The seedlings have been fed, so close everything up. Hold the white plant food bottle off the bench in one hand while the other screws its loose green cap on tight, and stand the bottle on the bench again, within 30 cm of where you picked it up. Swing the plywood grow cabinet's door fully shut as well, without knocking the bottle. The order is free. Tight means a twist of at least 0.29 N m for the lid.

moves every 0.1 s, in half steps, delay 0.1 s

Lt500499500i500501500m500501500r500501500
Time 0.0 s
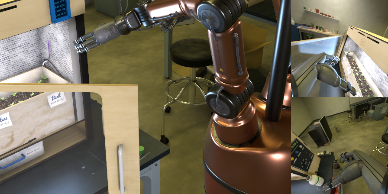C532 R521701713432553450465536586081t513490603i518589604m503590605r489590602e619635676 L453659598434547558560487579081t513510603i518411604m503411605r489410602e546613535

R496508494501502503500 L506496487496504499500t500489501i500512501m500512500r500512500
R487524487502502507500 L513492468492510499500t500488501i500514501r500512500
R479544476502504511500 L521488444486516497500t500487500i500512500m500512500r500511500
R469560466503506516500 L533484422480524495500t500494501i500502500m500501500r500506500
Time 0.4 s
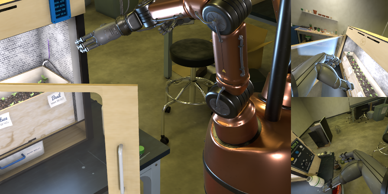C532 R518705711430551451464534587081t513490603i518589604m503590605r489590602e620636678 L455659593437550559564490576065t513500605i518424605m503421605r489421602e550613533

R466568463504508518500 L537482411479528495500t501479499i500510500m500506500r500505500
R466570463506508521500 L537480409479528495500t500492500i500505500m500502500
R464568462506508521500 L537480411477528494500t501481497i500511499m500507499
R462568464506510521500 L537480411474528495500t499509500i500496500m500501500
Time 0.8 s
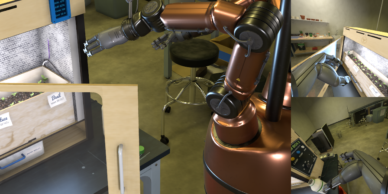C532 R512718704422544456465527590081t513490603i518589604m503590605r489590602e624656691 L462655577449560562576497565044t513485605i518431605m503426605r490427602e567619519

R462568462506510521500 L535482410474530495500
R463570460504508520500 L535484410475530493500
R462572462504508520500 L537486411475530493500
R460572461506508521500 L537488411477530494500
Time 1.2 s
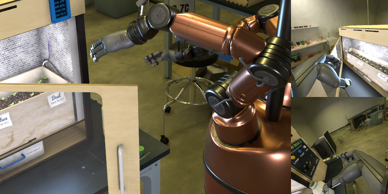C532 R502734695412531463468518593081t513490603i518589604m503590605r489590602e623687698 L472651555467574559590504544052t512493605i518428605m503427605r490427602e574634501

R462572462506508521500 L537494411476528496500
R462572462504508520500 L537506409474528495500
R463572460504508520500 L540512408475528493500
R463572460504508518500e463604443 L540516408477528494500
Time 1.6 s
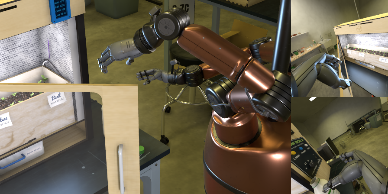C532 R493749687406518470471510595081t513490603i518589604m503590605r489590602e617718692 L481652535482585550597507523054t512494605i518428605m503427605r490427602e575649489

R462570462506508519500e450570449 L534528419478526497500
R460570461506508521500e437546455 L526546435480524495500
R465562465504506518500e437528462 L515562461484518497500
R476544473504504514500e447514469 L505572485490510499500
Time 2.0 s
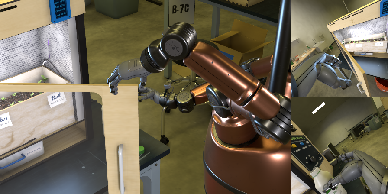C532 R485765678403504476476502597081t513490603i518589604m503590605r489590602e607736681 L488660518494592540600505503054t512494605i518428605m503427605r490427602e577661484

R486526485e466506482 L502576501494508498500
R496510494501502503500 L502576507494506498500
L500560523494506498500
L500538544
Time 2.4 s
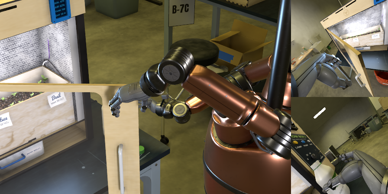C532 R482769676402500478478500598081t513490603i518589604m503590605r489590602e599738676 L488675518497593536600504498054t512494605i518428605m503427605r490427602e579671482

L501518558497502501500
L503506565499502502500
L501500572500504500500
L499498584502506501500
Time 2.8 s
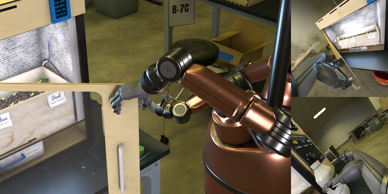C532 R482769676402500478478500598081t513490603i518589604m503590605r489590602e599738676 L489680531498594534600505495054t512494605i517428605m503427605r490427602e578670482

L496498592501506503500
L494500593499508502500
L491500594499508502500
L488498591501506503500
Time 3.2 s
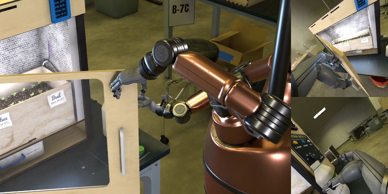C532 R482769676402500478478500598081t513490603i518589604m503590605r489590602e599738676 L488680551499594534599505489054t512494605i518428605m503427605r490427602e571661483

L486498590502506501500
L483500592502508501500
L480500590501508503500
L478500590501506503500
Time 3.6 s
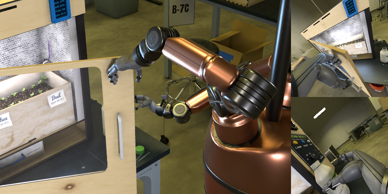C532 R482769676402500478478500598081t513490603i518589604m503590605r489590602e599738676 L485680569500594534599506485054t512494605i518428605m503427605r490427602e559647489

L474500588499506504500
L472500588500508506500
L470500587501510511500
L469504585499512516500
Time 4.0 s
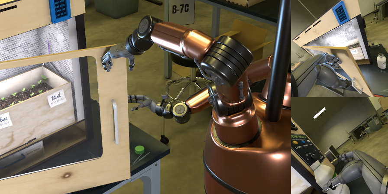C532 R482769676402500478478500598081t513490603i518589604m503590605r489590602e599738676 L479681588499594534598509480054t512494605i518428605m503427605r490427602e546633502

L465504583497512520500
L461504582499512523500
L458504581498514525500
L456506578498514525500
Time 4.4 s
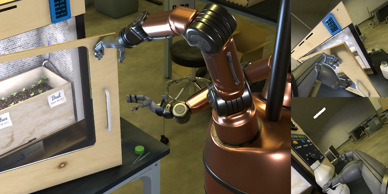C532 R482769676402500478478500598081t513490603i518589604m503590605r489590602e599738676 L470682609487594533592524469054t512494605i518428605m503427605r490427602e539621521

L455504576498514525500
L457502570499514523500
L457500564499512521500
L458500560499512521500
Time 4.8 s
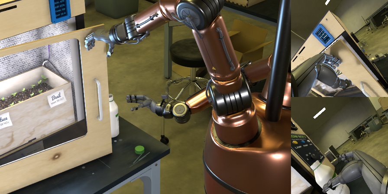C532 R482769676402500478478500598081t513490603i518589604m503590605r489590602e599738676 L459683625475591532583538459054t512494605i518428605m503427605r490427602e534614544

L460502556499510521500
L461502552500510519500
L463502547500510517500
L464500543499508515500
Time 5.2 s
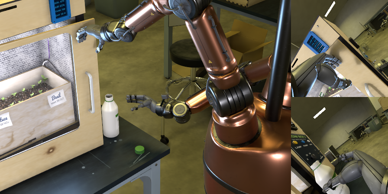C532 R482769676402500478478500598081t513490603i518589604m503590605r489590602e599738676 L450684637464587534573548452054t512494605i518428605m503427605r490427602e530615561

L469500536500508513500
L475500530501508511500
L480500521499504508500
L487500514500502506500
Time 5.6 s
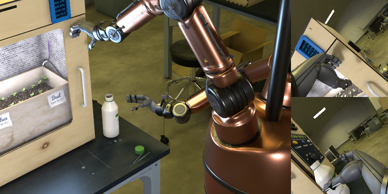C532 R482769676402500478478500598081t513490603i518589604m503590605r489590602e599738676 L443684645459584535566554448054t512494605i518428605m503427605r490427602e524618568

L492500510501502504500
hold
hold
hold
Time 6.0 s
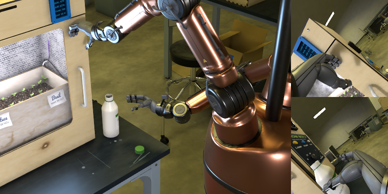C532 R483769676402500478478500598081t513490603i518589604m503590605r489590602e599738676 L442684646457583536564556447053t512494605i518428605m503428605r490427602e522619570

L497500503m500498500
L494498506
L493500508m500497500
L496502505
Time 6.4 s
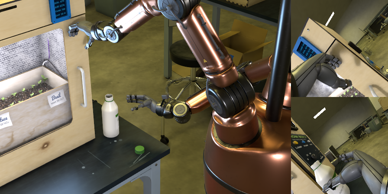C532 R483769675402500478478500598081t513490603i518589604m503590605r489590602e599738676 L441684647457583536564556447051t512494605i518429605m503431605r490427602e522619571

L513504487497500497500i500497500m500494501
L531508464494500494500
L553518444492500491500i500499500m500498500
L566530438491500489500m500501500
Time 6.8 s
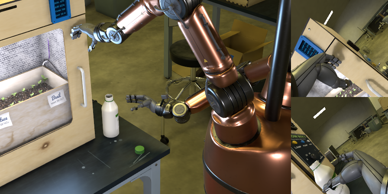C532 R482769676402500478478500598081t513490603i518589604m503590605r489590602e599738676 L446686642459585534566553446055t512494605i518427606m503425606r490427602e524618568

L560556459490500486500
L549582485488498485500m500502500
L541596503487498487500
L539600509489498488500
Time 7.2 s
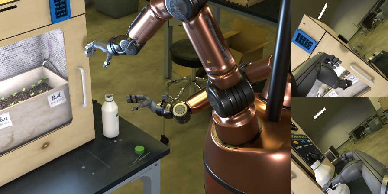C532 R483769675402500478478500598081t513490603i518589604m503590605r489590602e599738676 L458697634467590528570543443055t512494605i518427606m503427606r490427602e527616563

L538598507491498489500
L540596507491500489500
L540596507492500487500
L539596509490500486500
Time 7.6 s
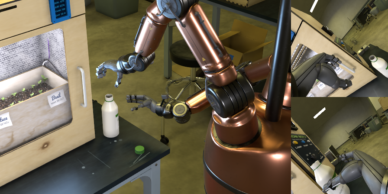C532 R482769676402500478478500598081t513490603i518589604m503590605r489590602e599738676 L467722636476595520574531441054t512494605i518427606m503427606r490427602e522621577

L539598509489498488500
L540598507491498489500
L540596507491500489500
L540596507491500489500
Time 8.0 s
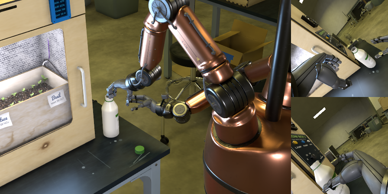C532 R482769676402500478478500598081t513490603i518589604m503590605r489590602e599738676 L475741637484598513577521440054t512494605i518427606m503427606r490427602e517630591

L540596507489498488500
L539596509489498488500
L540598507491500489500
L538594507491500489500
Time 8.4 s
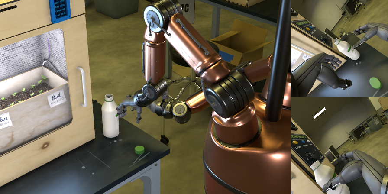C532 R482769676402500478478500598081t513490603i518589604m503590605r489590602e599738676 L485765639494600505579508439054t512494605i518427606m503427606r490427602e513644606

L532576507492498491500
L522552503496498494500
L512526502
L504508499499500497500
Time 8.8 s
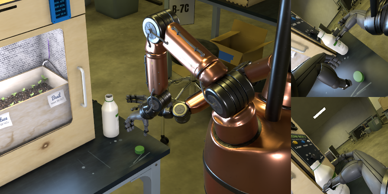C532 R482769676402500478478500598081t513490603i518589604m503590605r489590602e599738676 L491780640499600500580500440054t512494605i518427606m503427606r490427602e512658615

hold
hold
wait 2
R500504500 L500504500
R500518500e499516502 L500516500e503518503
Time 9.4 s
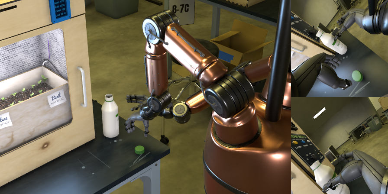C532 R482769676402500478478500598081t513490603i518589604m503590605r489590602e599738676 L492780640500600500580500440054t512494605i518427606m503427606r490427602e512659615

R500532500e501534503 L500532500e504534501
R500540500e501544503 L500542500e502542501
R500536500e501540503 L500536500e501538498
R501526498e500528500 L501526498e500528500
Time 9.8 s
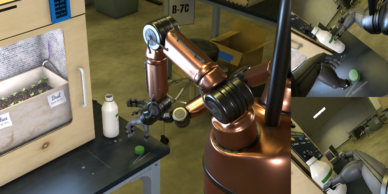C532 R482776676402500478478500598081t513490603i518589604m503590605r489590602e599744676 L492787640500600500580499440054t512494605i518427606m503427606r490427602e512665615

hold
R500502500
L500500500
hold
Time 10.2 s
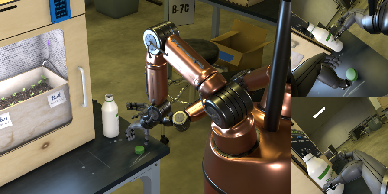C532 R482779676402500478478500598081t513490603i518589604m503590605r489590602e599748676 L492790640500600500580500440054t512494605i518427606m503427606r490427602e512669615

hold
L499526502
L497552501t501498500i500503500m500502500r500502500
L497550501502500501500t501490500i500505500m500503500
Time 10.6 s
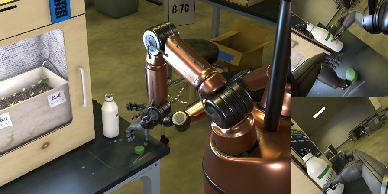C532 R482779676402500478478500598081t513490603i518589604m503590605r489590602e599748676 L491793640500600500580500440054t512494605i518427606m503427606r490427602e512671616

L499534502t500498500i500502500m500502500r500502500
L500524500t501487498i500507499m500505499
R503498499 L500516500t500503500i500499500m500500499
L500508500i500498500m500499500
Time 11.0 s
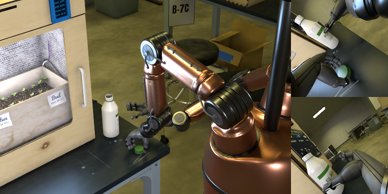C532 R482779676402500478478500598081t513490603i518589604m503590605r489590602e599748676 L491801640500600500580500440043t513487604i518432605m503431605r490429602e510680618

hold
Lt500507500
Lt500497500i500505500m500505500r500505500
hold
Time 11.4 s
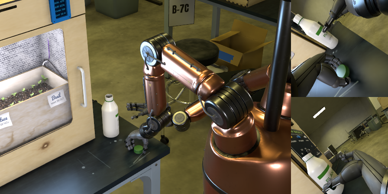C532 R482779676402500478478500598081t513490603i518589604m503590605r489590602e599748676 L491802641500600501580500440045t513488604i518430605m503430605r490429602e509680618

Li500505500m500505500r500505500
Lt500496500i500505500m500505500r500505500
Lt500496500i500505500m500505500r500505500
Lt500501500i500505500m500505500r500505500
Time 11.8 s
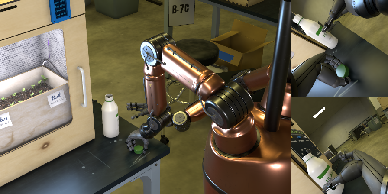C532 R483779676402500478478500598081t513490603i518589604m503590605r489590602e599748676 L491802641500600500580500440037t513487605i518437605m503437605r490436602e509680618

Li500505500m500505500r500505500
Li500505500m500505500r500505500
Li500506500m500505500r500505500
Lt500499500i500506500m500501500r500505500
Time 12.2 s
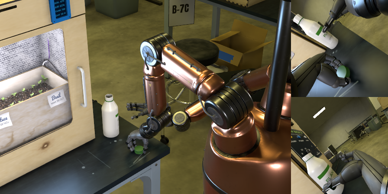C532 R482779676402500478478500598081t513490603i518589604m503590605r489590602e599748676 L491802641500600501580500440034t513489604i518442606m503442605r490443602e509680618

Lt500492499i500504499m500502499r500505500
Lt502475495i500512496m500506498
Lt504461487i499520492m500511496
Lt504458484i499523491m501513495
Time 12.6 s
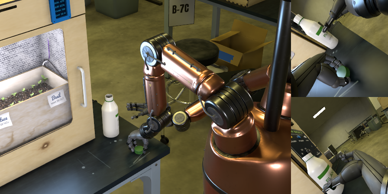C532 R482779676402500478478500598081t513490603i518589604m503590605r489590602e599748676 L491802641500600501580501440031t513487604i518444605m503443605r490448602e509680618

Lt504459483i499525490m501515495r500502500
Lm501515494
Lr500502500
Li500526489
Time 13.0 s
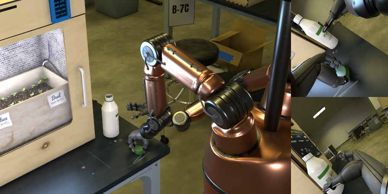C532 R483779676402500478478500598081t513490603i518589604m503590605r489590602e599748676 L491802641500600501580501440029t513485604i516444605m503443605r490450602e509680618

Li501526489r501506498
L501496498
L501482498
L501458503500506500500t503462485i498523491r500503499
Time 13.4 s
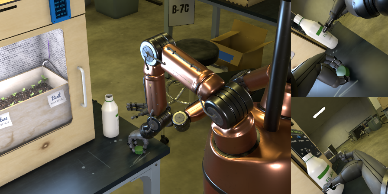C532 R482779676402500478478500598081t513490603i518589604m503590605r489590602e599748676 L491801641500600501580500440028t513485604i518444606m503443605r490452602e509680618

L505432510500516500500t502469490i499519493m501512496r500501499
L507416517500526500500t502470490r500501500
L506410519499532502500
L507408522500532500500
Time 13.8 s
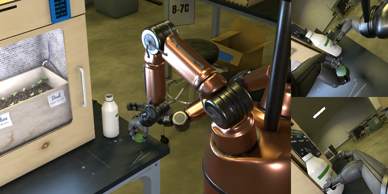C532 R482779676402500478478500598081t513490603i518589604m503590605r489590602e599748676 L492786643500600501570501429029t514485604i519444606m503443606r490452602e511667613

L507404523498530499500
R491498497 L507400523498524499500
R477496494e468484500 L508400520500516500500
R457496490e443472493 L507400517
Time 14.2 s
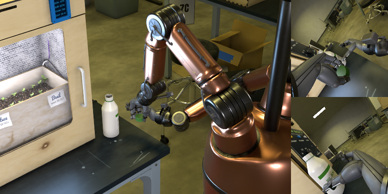C532 R481779675402500478478500598081t513490603i518589604m503590605r489590602e598748676 L493765648500600500555500416029t514485604i520444606m503443606r490452602e515650603

R437494487498498499500e424466482 L505400516
R429494486e415464469 L505400516
R431496485e417468459 L505400516
R439496486e428474456 L506398519
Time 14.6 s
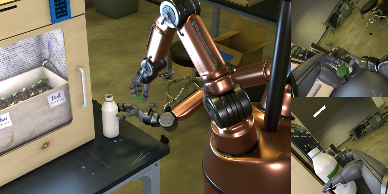C532 R467778673403500477477501597081t513490603i518589604m503590605r489590602e583741672 L494743652500600500553500415029t514485604i520444606m503443606r490452602e525635593

R451498488e442480459 L507402517
R463498491t500505501i500495501m500495500r500495500e457488464 L507400517
R473498493e470494471 L507400517
R484500497t500505501i500494501m500495500r500495500e484498480 L505400516
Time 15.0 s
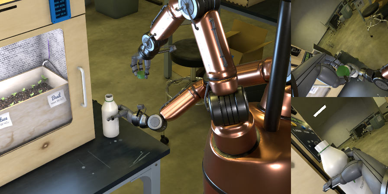C532 R457778670403500477477501597081t513492604i518586605m503587605r490587602e570737663 L496721656500600500553500415029t514485604i520444606m503443606r490452602e538627585

R494500498t500506500i500499500m500495500r500495500e492500491 L504400518
Ri500501500m500495500r500495500 L505412516
Rt500505500m500495500r500495500 L504432512
Rt500505500m500495500r500495500 L502458507
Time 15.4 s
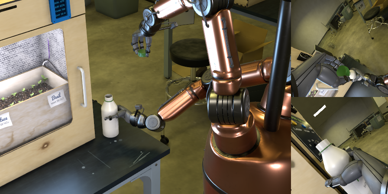C532 R456778670403500477477501597071t513499604i518585605m503581605r490581602e568736660 L497701660500600500553500416029t514485604i520444606m503443606r490452602e547622580

Rt500506500m500495500r500495500 L501482503
Rt500505500m500495500r500495500 Lt500470491m501513495r500500499
Rt499500500m500495500r500495500
Rt500499500m500495500r500495500 Lr500502499
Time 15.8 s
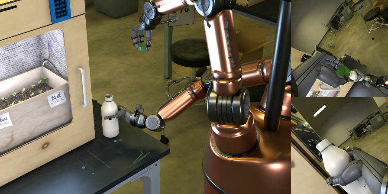C532 R456778670403500477477501597064t513504604i518586605m503575605r490575602e568736660 L497697660500600500554500416029t513485604i520444606m503443606r490451602e548622579

Rm500495500r500495500
Rm500495500r500501500
Rm500495500r500501500 Lt503469490i497518493r501503499
Rt500502500i500498500m499500500r500499500
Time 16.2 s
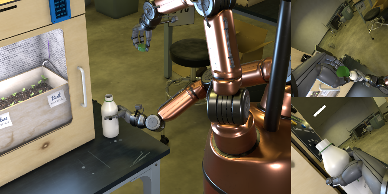C532 R456778670403500477477501597062t513503604i518585605m504569605r490572602e568736660 L497697660500600500554500416029t512486604i519445605m503443606r489451602e548622579

Rt500518499i500489502m500496499
Rt502534495i499481502m500491498r500496500
Rt503542489i499476501m501486497r500493499
Rt503538490r500492499
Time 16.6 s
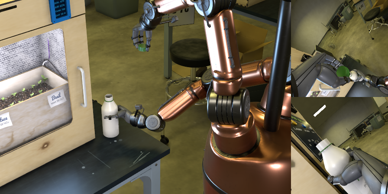C532 R456778670403500477477501597050t513511604i517578606m503568605r490571602e568736660 L497697660500600500554500416029t512486604i517445605m503443606r490452602e548622579

R500496500t502536490i500482501m500486496r500495500 L500500500500496500500t504468490r500501500
R500492500i500484501r500498500 L499500502501490498500
R502484501 L499502504499480496500
R506476500 L501502504499472496500
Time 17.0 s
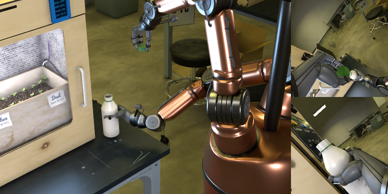C532 R456778670403500477477501597048t512511604i517576606m503567605r489570602e568736661 L497698660501600500557500417029t513486605i517445605m503444605r490452602e549622580

R508474501502502501500r501495500 L502502505499466496500t502468490r500499500
R511472499 L504502506499464496500
R517470500 L500504506499466496500
R526466498 L500504506499466496500r500501500
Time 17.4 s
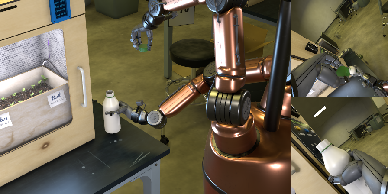C532 R458772670402500478478500598048t512512604i517576606m503567605r490570602e569733665 L497698662505600501577497436029t513486605i517445605m503444605r490452602e558624588

R530464498500502500500 L500504506499464496500
R535464497500504500500t504535490r500497500 L502502507500464494500
R535466497 L501504504500466494500
R533464496500502500500 L499504504499466496500r500499500
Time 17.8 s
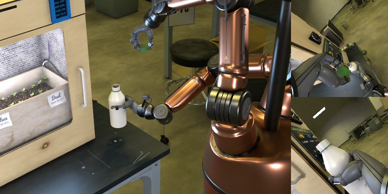C532 R464766670402500480480500598048t512512604i517576606m503567605r490570602e575727673 L497699663508600502590494456029t513486605i517445605m503444605r490452602e566628597

R533466496500502500500 L501504504498466495500
R535466497500504500500 L502504505498464493500
R535466497 L501504504500464494500t501468490r500501500
R535466497500502500500 L501504504499466496500
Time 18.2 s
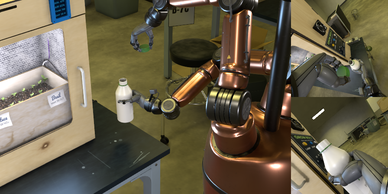C532 R472759669402500482482501598048t512512604i517576606m503567605r489570602e580723680 L497700665512599504598489481029t513486605i517445605m503444605r490451602e571634606

R535466495500502500500 L501504504499466496500
R535464497500504500500 L501504504500464494500
R533464496 L501504504500464494500r500499500
R533466496500502500500 L499502504499464496500
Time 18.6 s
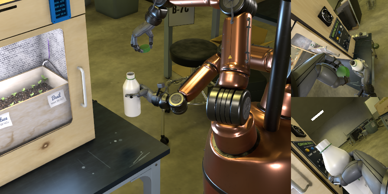C532 R480751669401500485485501599048t512512604i517576606m503567605r489570602e585718685 L497701666515599507598484511029t512486605i517445605m503444605r489452602e572640613

R535466497502504501500 L499504504498466495500
R535466497 L501506504498466493500r500502499
R535466495500502500500 L501510504500464494500
R535466497500502500500 L499514502500464494500
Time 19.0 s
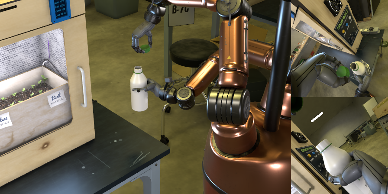C532 R488744668401500487487500599048t512512604i517576606m503567605r489570602e590713688 L497702667517598511591481537029t512486605i517445605m503444606r489451602e570646619

R530470498500504500500 L501518498499466496500
R522476497 L501522498499466496500
R518482498t505535491m501487497r500496500 L501520498500468494500
R511488498 L501516498499474496500
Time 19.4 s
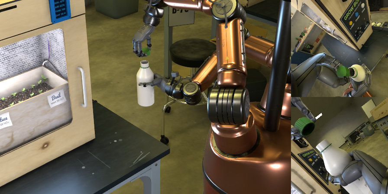C532 R494738668401500489489500599048t512512604i517576606m503567605r489570602e594709691 L497707668517597515577478560029t512486605i517445605m503444605r489452602e567651623

L501510498501484498500
Ri499484501r500498500 L501506498501490498500
R501496498 L501502498
L500500500500498500500
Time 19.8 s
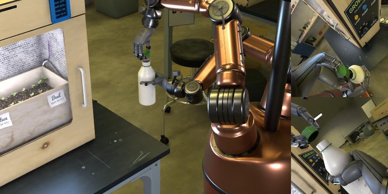C532 R495737668401500489489500599048t513511604i517577606m503567605r489570603e595708692 L497709668517597517569476569029t512486605i517445605m503444605r489452602e565654625

Rr500497499
hold
hold
hold
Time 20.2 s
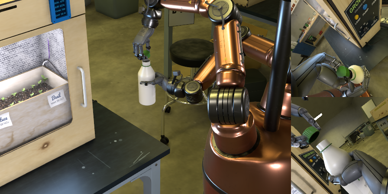C532 R495737668401500489489500599048t513511604i517577606m503567605r489570602e595708692 L497709668517597517568476569029t512486605i517445605m503444605r489452602e565654626

hold
L503498497
hold
L501498498
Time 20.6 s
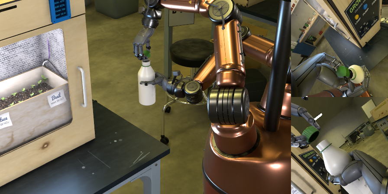C532 R495737668401500489489500599048t513511604i517577606m503567605r489570602e595708692 L497709667517597517568476569029t512486605i517445605m503444605r489452602e565654626

hold
hold
R500498500 L498508499
R500498500501500503500 L496516499t503468490i500518494r501500500
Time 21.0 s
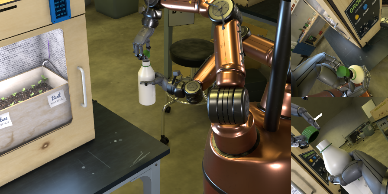C532 R495737668401500489489500599048t513511604i517577606m503567605r489570602e595708692 L497709667517597517569476569029t512486605i517445605m503444605r489452602e565654625

R498498499502500505500 L498518499
R498498499 L501516498
R498498499501500503500 L501512498
L503508499
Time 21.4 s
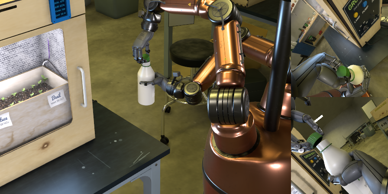C532 R494737668401498489489499599048t513511604i517577606m503567605r489570602e595709691 L496713667517597517568476569029t512486605i518445606m503443606r490451602e565655626

L504504501
L507502504
L506500506
L505498504497500503500
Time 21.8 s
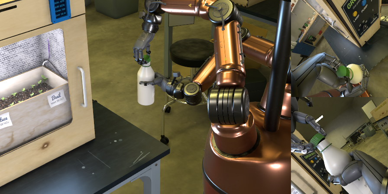C532 R494737668401497489489499599048t513511604i517577606m503567605r489570602e595709691 L497714668517597517569476569029t512486605i518445606m503443606r490451602e565656627

Rt503535491r500498500 L505500504490500511500
L505500504481500519500e521538520
L507502504478500522500
L505504504481500519500
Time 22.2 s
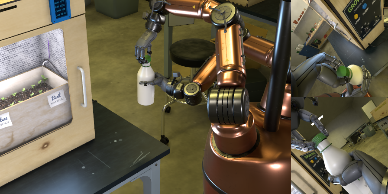C532 R494737668401497489489499599048t513511604i517577606m503567605r489570602e595709691 L497714669507600507570490571029t512486605i518445606m503443606r490451602e568660629

L503508499490500511500
L499510496
L498508495t504468490
L499508497
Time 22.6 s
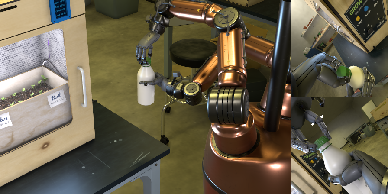C532 R494737668401497489489499599048t512511604i517577606m503567605r489570602e595709691 L498716669500600500571500571029t512486605i518445606m503443606r490451602e571665631

hold
Lt504466488i498519492m500513494r500501500
Lt505463486i498522491m500514494r500502500
Lt505459483i499523490m501515493
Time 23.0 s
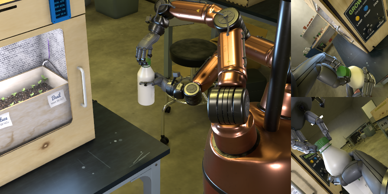C532 R494737668401497489489499599048t512512604i517577606m503567605r489570602e595709691 L497717669500600500571500571029t513486605i516445605m503444605r490451602e571666631

L501502498498504499500t505458482i502524490r499500500
R500496500500496500500i501484501r500497500 L500502500498522499500r500498500
R500496500500490500500 L502502501500546500500t504458482
R503496499501482498500 L504500501500568500500r501503499
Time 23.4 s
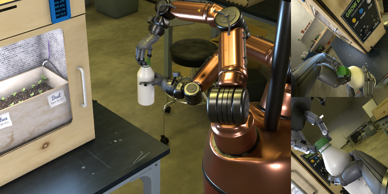C532 R494737668401496486486499599048t512512604i517577606m503567605r489570602e595709691 L497717669500600500579500562028t516485604i513444605m503444605r489451602e572665631

R505496498501478498500 L505500504500584500500t499459483i504525490r501506498
R503496499501476498500 L505502504500592500500
R501496498500476500500 L505502504499592502500t498461484i504524490m501513494r500501499
R501496498502476501500 L506502502502592501500m501514494
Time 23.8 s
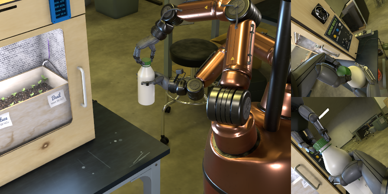C532 R494737667405497470470499595048t511512604i517576606m503567605r489570602e600705693 L498717670500600500600500504028t517485604i513444605m503445605r490453602e579652622

R501496498503476499500 L506502500500592500500t497459482i504526489
R500496500501476498500 L504502499500592500500r500503499
R500496500500478500500 L504502499500592500500t497459482
R500496500500478500500 L505502498501588498500i499524490
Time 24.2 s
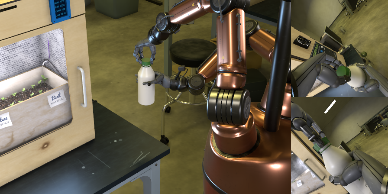C532 R495737667412497453453499589048t511512604i518576606m503567605r489570602e605703695 L499717670500600500579500439028t514485604i519445605m502444605r490452602e564634606

R500496500503478499500 L503500497501584498500e355484419
R502496501503480499500 L502498494500582500500e370506430
R502496501500480500500 L502500494500582500500e386520444
R504496501500478500500t506535491i499485501 L502500494498582499500
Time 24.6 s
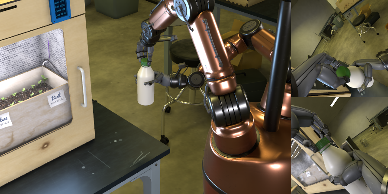C532 R495737666420497440440499580048t511512604i518576606m503567605r489570602e608703696 L500718670499600500527500404029t512486604i515445605m502444605r489452602e535629589

R503498503500478500500 L502498494499588497500
R501498503500476500500 L501500492499592497500
R502498501500476500500 L499500491501592498500
R504500501501482498500 L498500493501570498500
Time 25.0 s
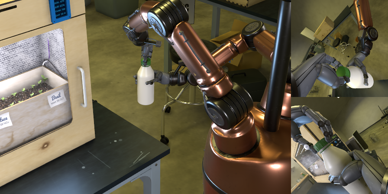C532 R495737665432497427427499568048t512512604i517577606m503567605r489570602e610704696 L501717669499600500462500407029t512485604i515445605m502444605r489452602e516637583

L498500493499534497500
hold
hold
hold
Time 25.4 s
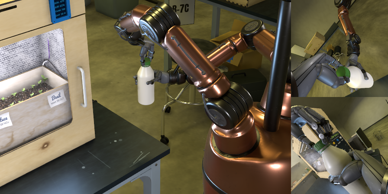C532 R496737665436498423423499564048t512511604i517577606m503567605r489570602e610703696 L501717669500600501441501419029t512485604i515445605m502444605r489452602e510643585

R501498503497490501500 L499500497497528501500
R501498503497480501500 L501500498497556501500i502525489r501503499
R501500503500476500500 L499502497498566499500
R502500501500474500500 L499502497498568499500
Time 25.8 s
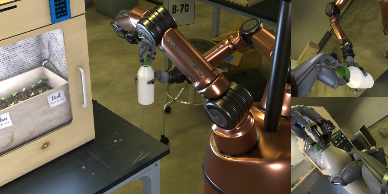C532 R496737665444497417417499556048t512512604i517577606m503567605r489570602e608701696 L501717669500600500421500438029t511485604i517445605m502443605r489451602e508646588

R503498499498474499500 L499500496500568500500i498522490r501505498
R504496499498474499500 L500498494500566500500t501462485i498520492r501504498
R502496501500478500500 L502500494499558502500t500459482m502516493
R502498501500480500500 L501500496499550502500i492516494m502517493r501504498
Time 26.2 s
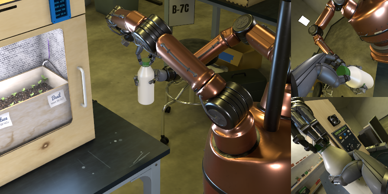C532 R497737665460497409408499540048t512512604i517577606m503567605r489570602e600696694 L500718668501600501401501483026t516483604i523448605m501443605r489452601e505657598

R503498499500484500500 L501500496498540499500t496461483i495521491
R503498499501488498500 L501500496498530499500t493463483i497523489r501504499
R503498499499492497500 L501500496499516502500t490464483i500526488m503517492r501503499
L501498498499506502500t488464483i500527488r501499500
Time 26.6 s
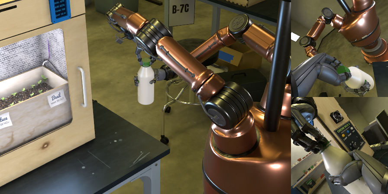C532 R497737665468497405405499532048t512512604i517577606m503567605r489570602e596695692 L500718668501600500400501509023t522481604i518445605m501444605r489454601e506664606

Lt487464483i498524489r501499501
R502498501500498500500
Lt486463483r501500500
R500498500500496500500 L501500498500508500500r501499500
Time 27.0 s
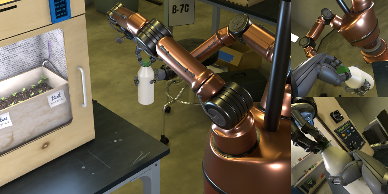C532 R497737665468497405405499532048t512512604i517577606m503567605r489570602e596695692 L500718668501600500400501509024t522481604i518445605m502444605r489454601e506664606

R500498500500494500500 L498500499500512500500
L500498500499510502500
Rt506534491r500499500 Lm503517492r501500500
R503496499500496500500
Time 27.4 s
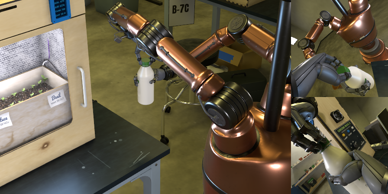C532 R497737665470497405405499530048t512512604i517577606m503567605r489570602e595695692 L500718668501600500401501514024t522481604i518445605m502444605r489454601e506666608

hold
L501500498t491470489i499518493m500513495
Lt495490498i500506498m500505498
Lt500501500i500499500m500499500r500499500
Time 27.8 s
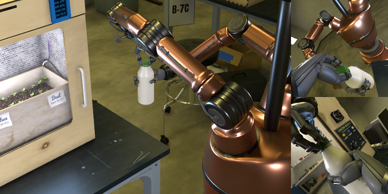C532 R497737665470497405405499530048t513512604i517577606m503567605r489570602e595695692 L500718668501600500401500514024t523481604i519446605m503444605r489454601e507665608

Lt499503500i499497500m500497500r500496500
Lt498504500i499496500m500495500r499495500
L501500498500502500500t493514500i499484500m500486500r499477501
Lt491512500m500487500r499476501
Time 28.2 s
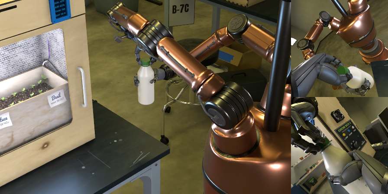C532 R497737665471497404404499529048t513512604i517577606m503567605r489570602e595695692 L500718668500600500401500515033t522486604i518441605m503439605r489449601e507666608

Lt493506500i500491500m500492500r501484501
Rt503535491m501488497r501499500 Lt496500500r501493500
Lt498498500
Lt498499500
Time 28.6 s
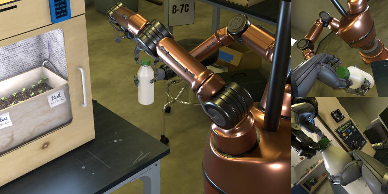C532 R498737665471497404404499529048t513512604i517577606m503567605r489570602e595695692 L500718668500600500401500515053t515494604i518428606m503428605r489429602e507666608

Rr500497500
hold
hold
Rr500499500 L501482498t500501500i500498500m500498500r500498500
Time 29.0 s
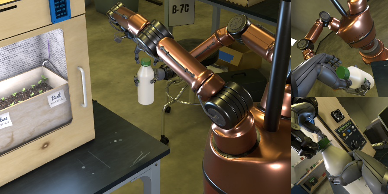C532 R498737665471497404404499529048t512512604i517577606m503567605r489570602e595695692 L500718668500600500401500515053t513494604i518428606m503428605r489428602e507666608

R501500498 L501464498
R496516492500506500500 L501446492502492501500t500501500
R487536487500514500500r500497500e509536505 L499438485506482500500
R480558478500524500500 L495450477509474499500e493446445
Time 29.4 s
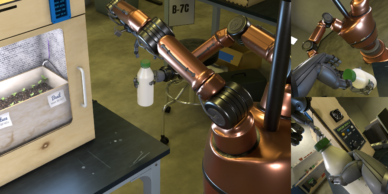C532 R497740664468496405405499532048t512512604i517577606m503567605r489570603e595697692 L500709668500600501401500511055t513494604i518427606m503427605r489426602e507663607

R474574472499530502500r500499500 L493472472509468499500e491444434
R472580469499532502500 L493482470511464499500e493444428
R472584471500532500500 L493486470511464498500e499450428
R472582471500532500500r500497500 L493484470511466498500
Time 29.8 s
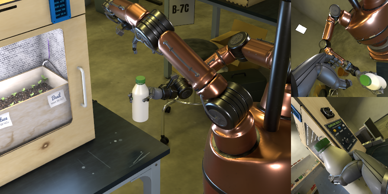C532 R491754660451495413413499549048t512512604i517577606m503567605r489570603e597714691 L498704663500600508401500490055t513494604i518427606m503427605r489426602e506651593

R474580472500532500500 L493486470511466499500
R481568476500526500500t505535491r500499500 L493486470511466499500
R488550485500516500500 L495484471511466499500
R494534494500508500500 L495484473511466499500
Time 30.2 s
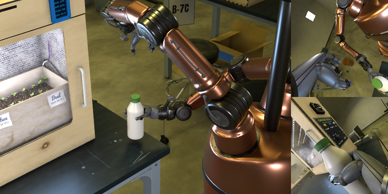C532 R484772654432494427427499568048t512512604i517577606m503567605r489570603e597736684 L496700656497599516408504461055t513494604i518427606m503427605r489426602e508642578

R499522497r501497499 L495486473511466499500
R501514498 L493486472511466498500
R501508498r500499500 L495486471511466498500
R501504498 L495486471509466499500
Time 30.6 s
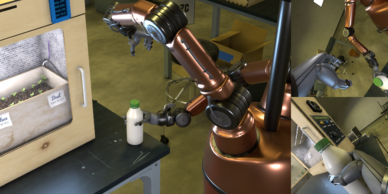C532 R484777654431494428428499570048t513512604i517577606m503567605r489570602e596740680 L495697650493597523421509439055t513494604i518427606m503427605r489426602e513634566

L495484471509466499500
L495484473511466499500
L496486475511466499500
L496488480509472499500
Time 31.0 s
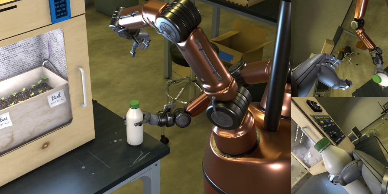C532 R484778653431494428428499570048t514512604i517577606m503567605r489570603e595740680 L493694644487595528440515421055t513494604i518427606m503427605r489426602e522629556

Rt502535491 L497492484506482500500
L498496493502490501500
hold
L500500500
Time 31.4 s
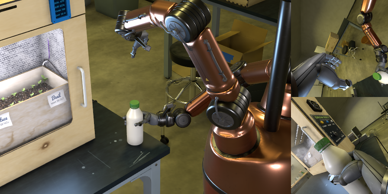C532 R484778653431494428428499570048t514512604i517577606m504567605r489570603e595740680 L492693642483594529451518415055t513494604i518427606m503427605r489426602e527626551

hold
Rt501527495i500489501m500491498
Rt500509499i500496500m500497499r500499500
Rt500499500i500501500m500501500r500501500
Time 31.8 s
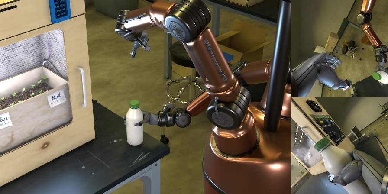C532 R484778653431494428428499570048t513511604i518577606m503567605r489570603e595740680 L492693641483594529451518415055t513494604i518427606m503427605r489426602e527626551

Rt500497500i500503501m500503500r500503500
Rt500496500i500504500m500504500r500505500
Rt500483500i499505499m500521499r500517500
Rt500480498i499503499m500520500r500514500
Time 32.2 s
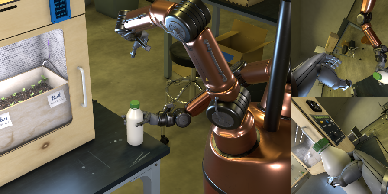C532 R484778654431495428428499570063t514504604i518586605m503572606r489575603e595740680 L492693642483594529450518415055t513494604i518427606m503427605r489426602e527626551

R500500500t499482495i499504498m500513499r500510499
Ri500504499r500505499
Rt499501500
Rt500505502
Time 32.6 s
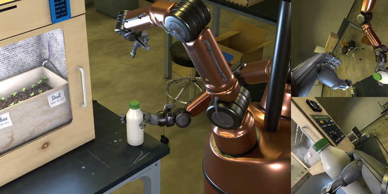C532 R484778654431495428428499570081t513483600i517590604m503589605r489589602e595740680 L492693642483594529450517415055t513494604i518427606m503427605r489426602e527626551

Rt500506503i500499500
hold
hold
hold
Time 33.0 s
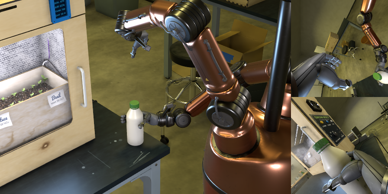C532 R484778654431494428428499570081t512489603i517589604m503589605r489590602e595740680 L492693642483594529450517415055t513494604i518427606m503427605r489426602e527626551

hold
R502500501
R511500512
R525498525e523496512
R540496539
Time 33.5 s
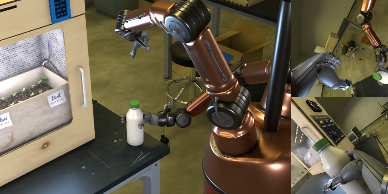C532 R484778654431494428428499570081t512489603i517589604m503589605r489590602e596740681 L492693642483594529450518415055t513494604i518427606m503427605r489426602e527626551

R551492549
R560482561
R563470564
R554470552e549462529
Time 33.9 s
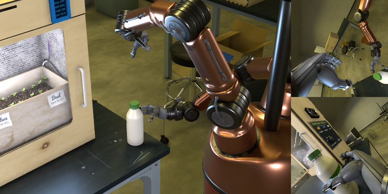C532 R495776665430494428428499570081t512490603i517589604m503589605r489590602e605735687 L492693642483594529450518415055t513494604i518427606m503427605r489426602e527626551

R540474539
R519486519
hold
R500500500
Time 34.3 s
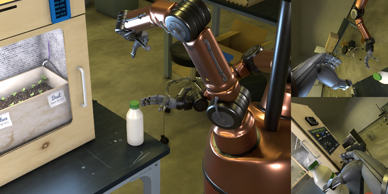C532 R504771674430494428428499570081t512490603i517589604m503589605r489590602e613728691 L493693642483594529450517415055t513494604i518427606m503427605r489426602e527626551

hold
hold
hold
hold
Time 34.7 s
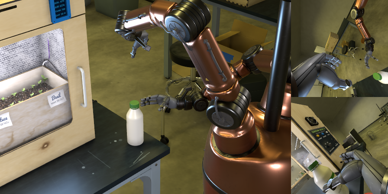C532 R504771674431494428428499570081t512490603i517589604m503589605r489590602e613728691 L492693642483594529450518415055t513494604i518427606m503427605r489426602e527626551

hold
hold
hold
hold
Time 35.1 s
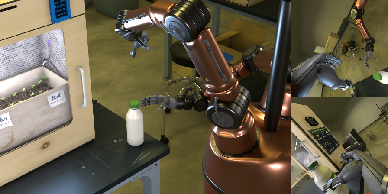C532 R504771674431494428428499570081t512490603i517589604m503589605r489590602e613728691 L492693642483594529450518415055t513494604i518427606m503427605r489426602e527626551

done
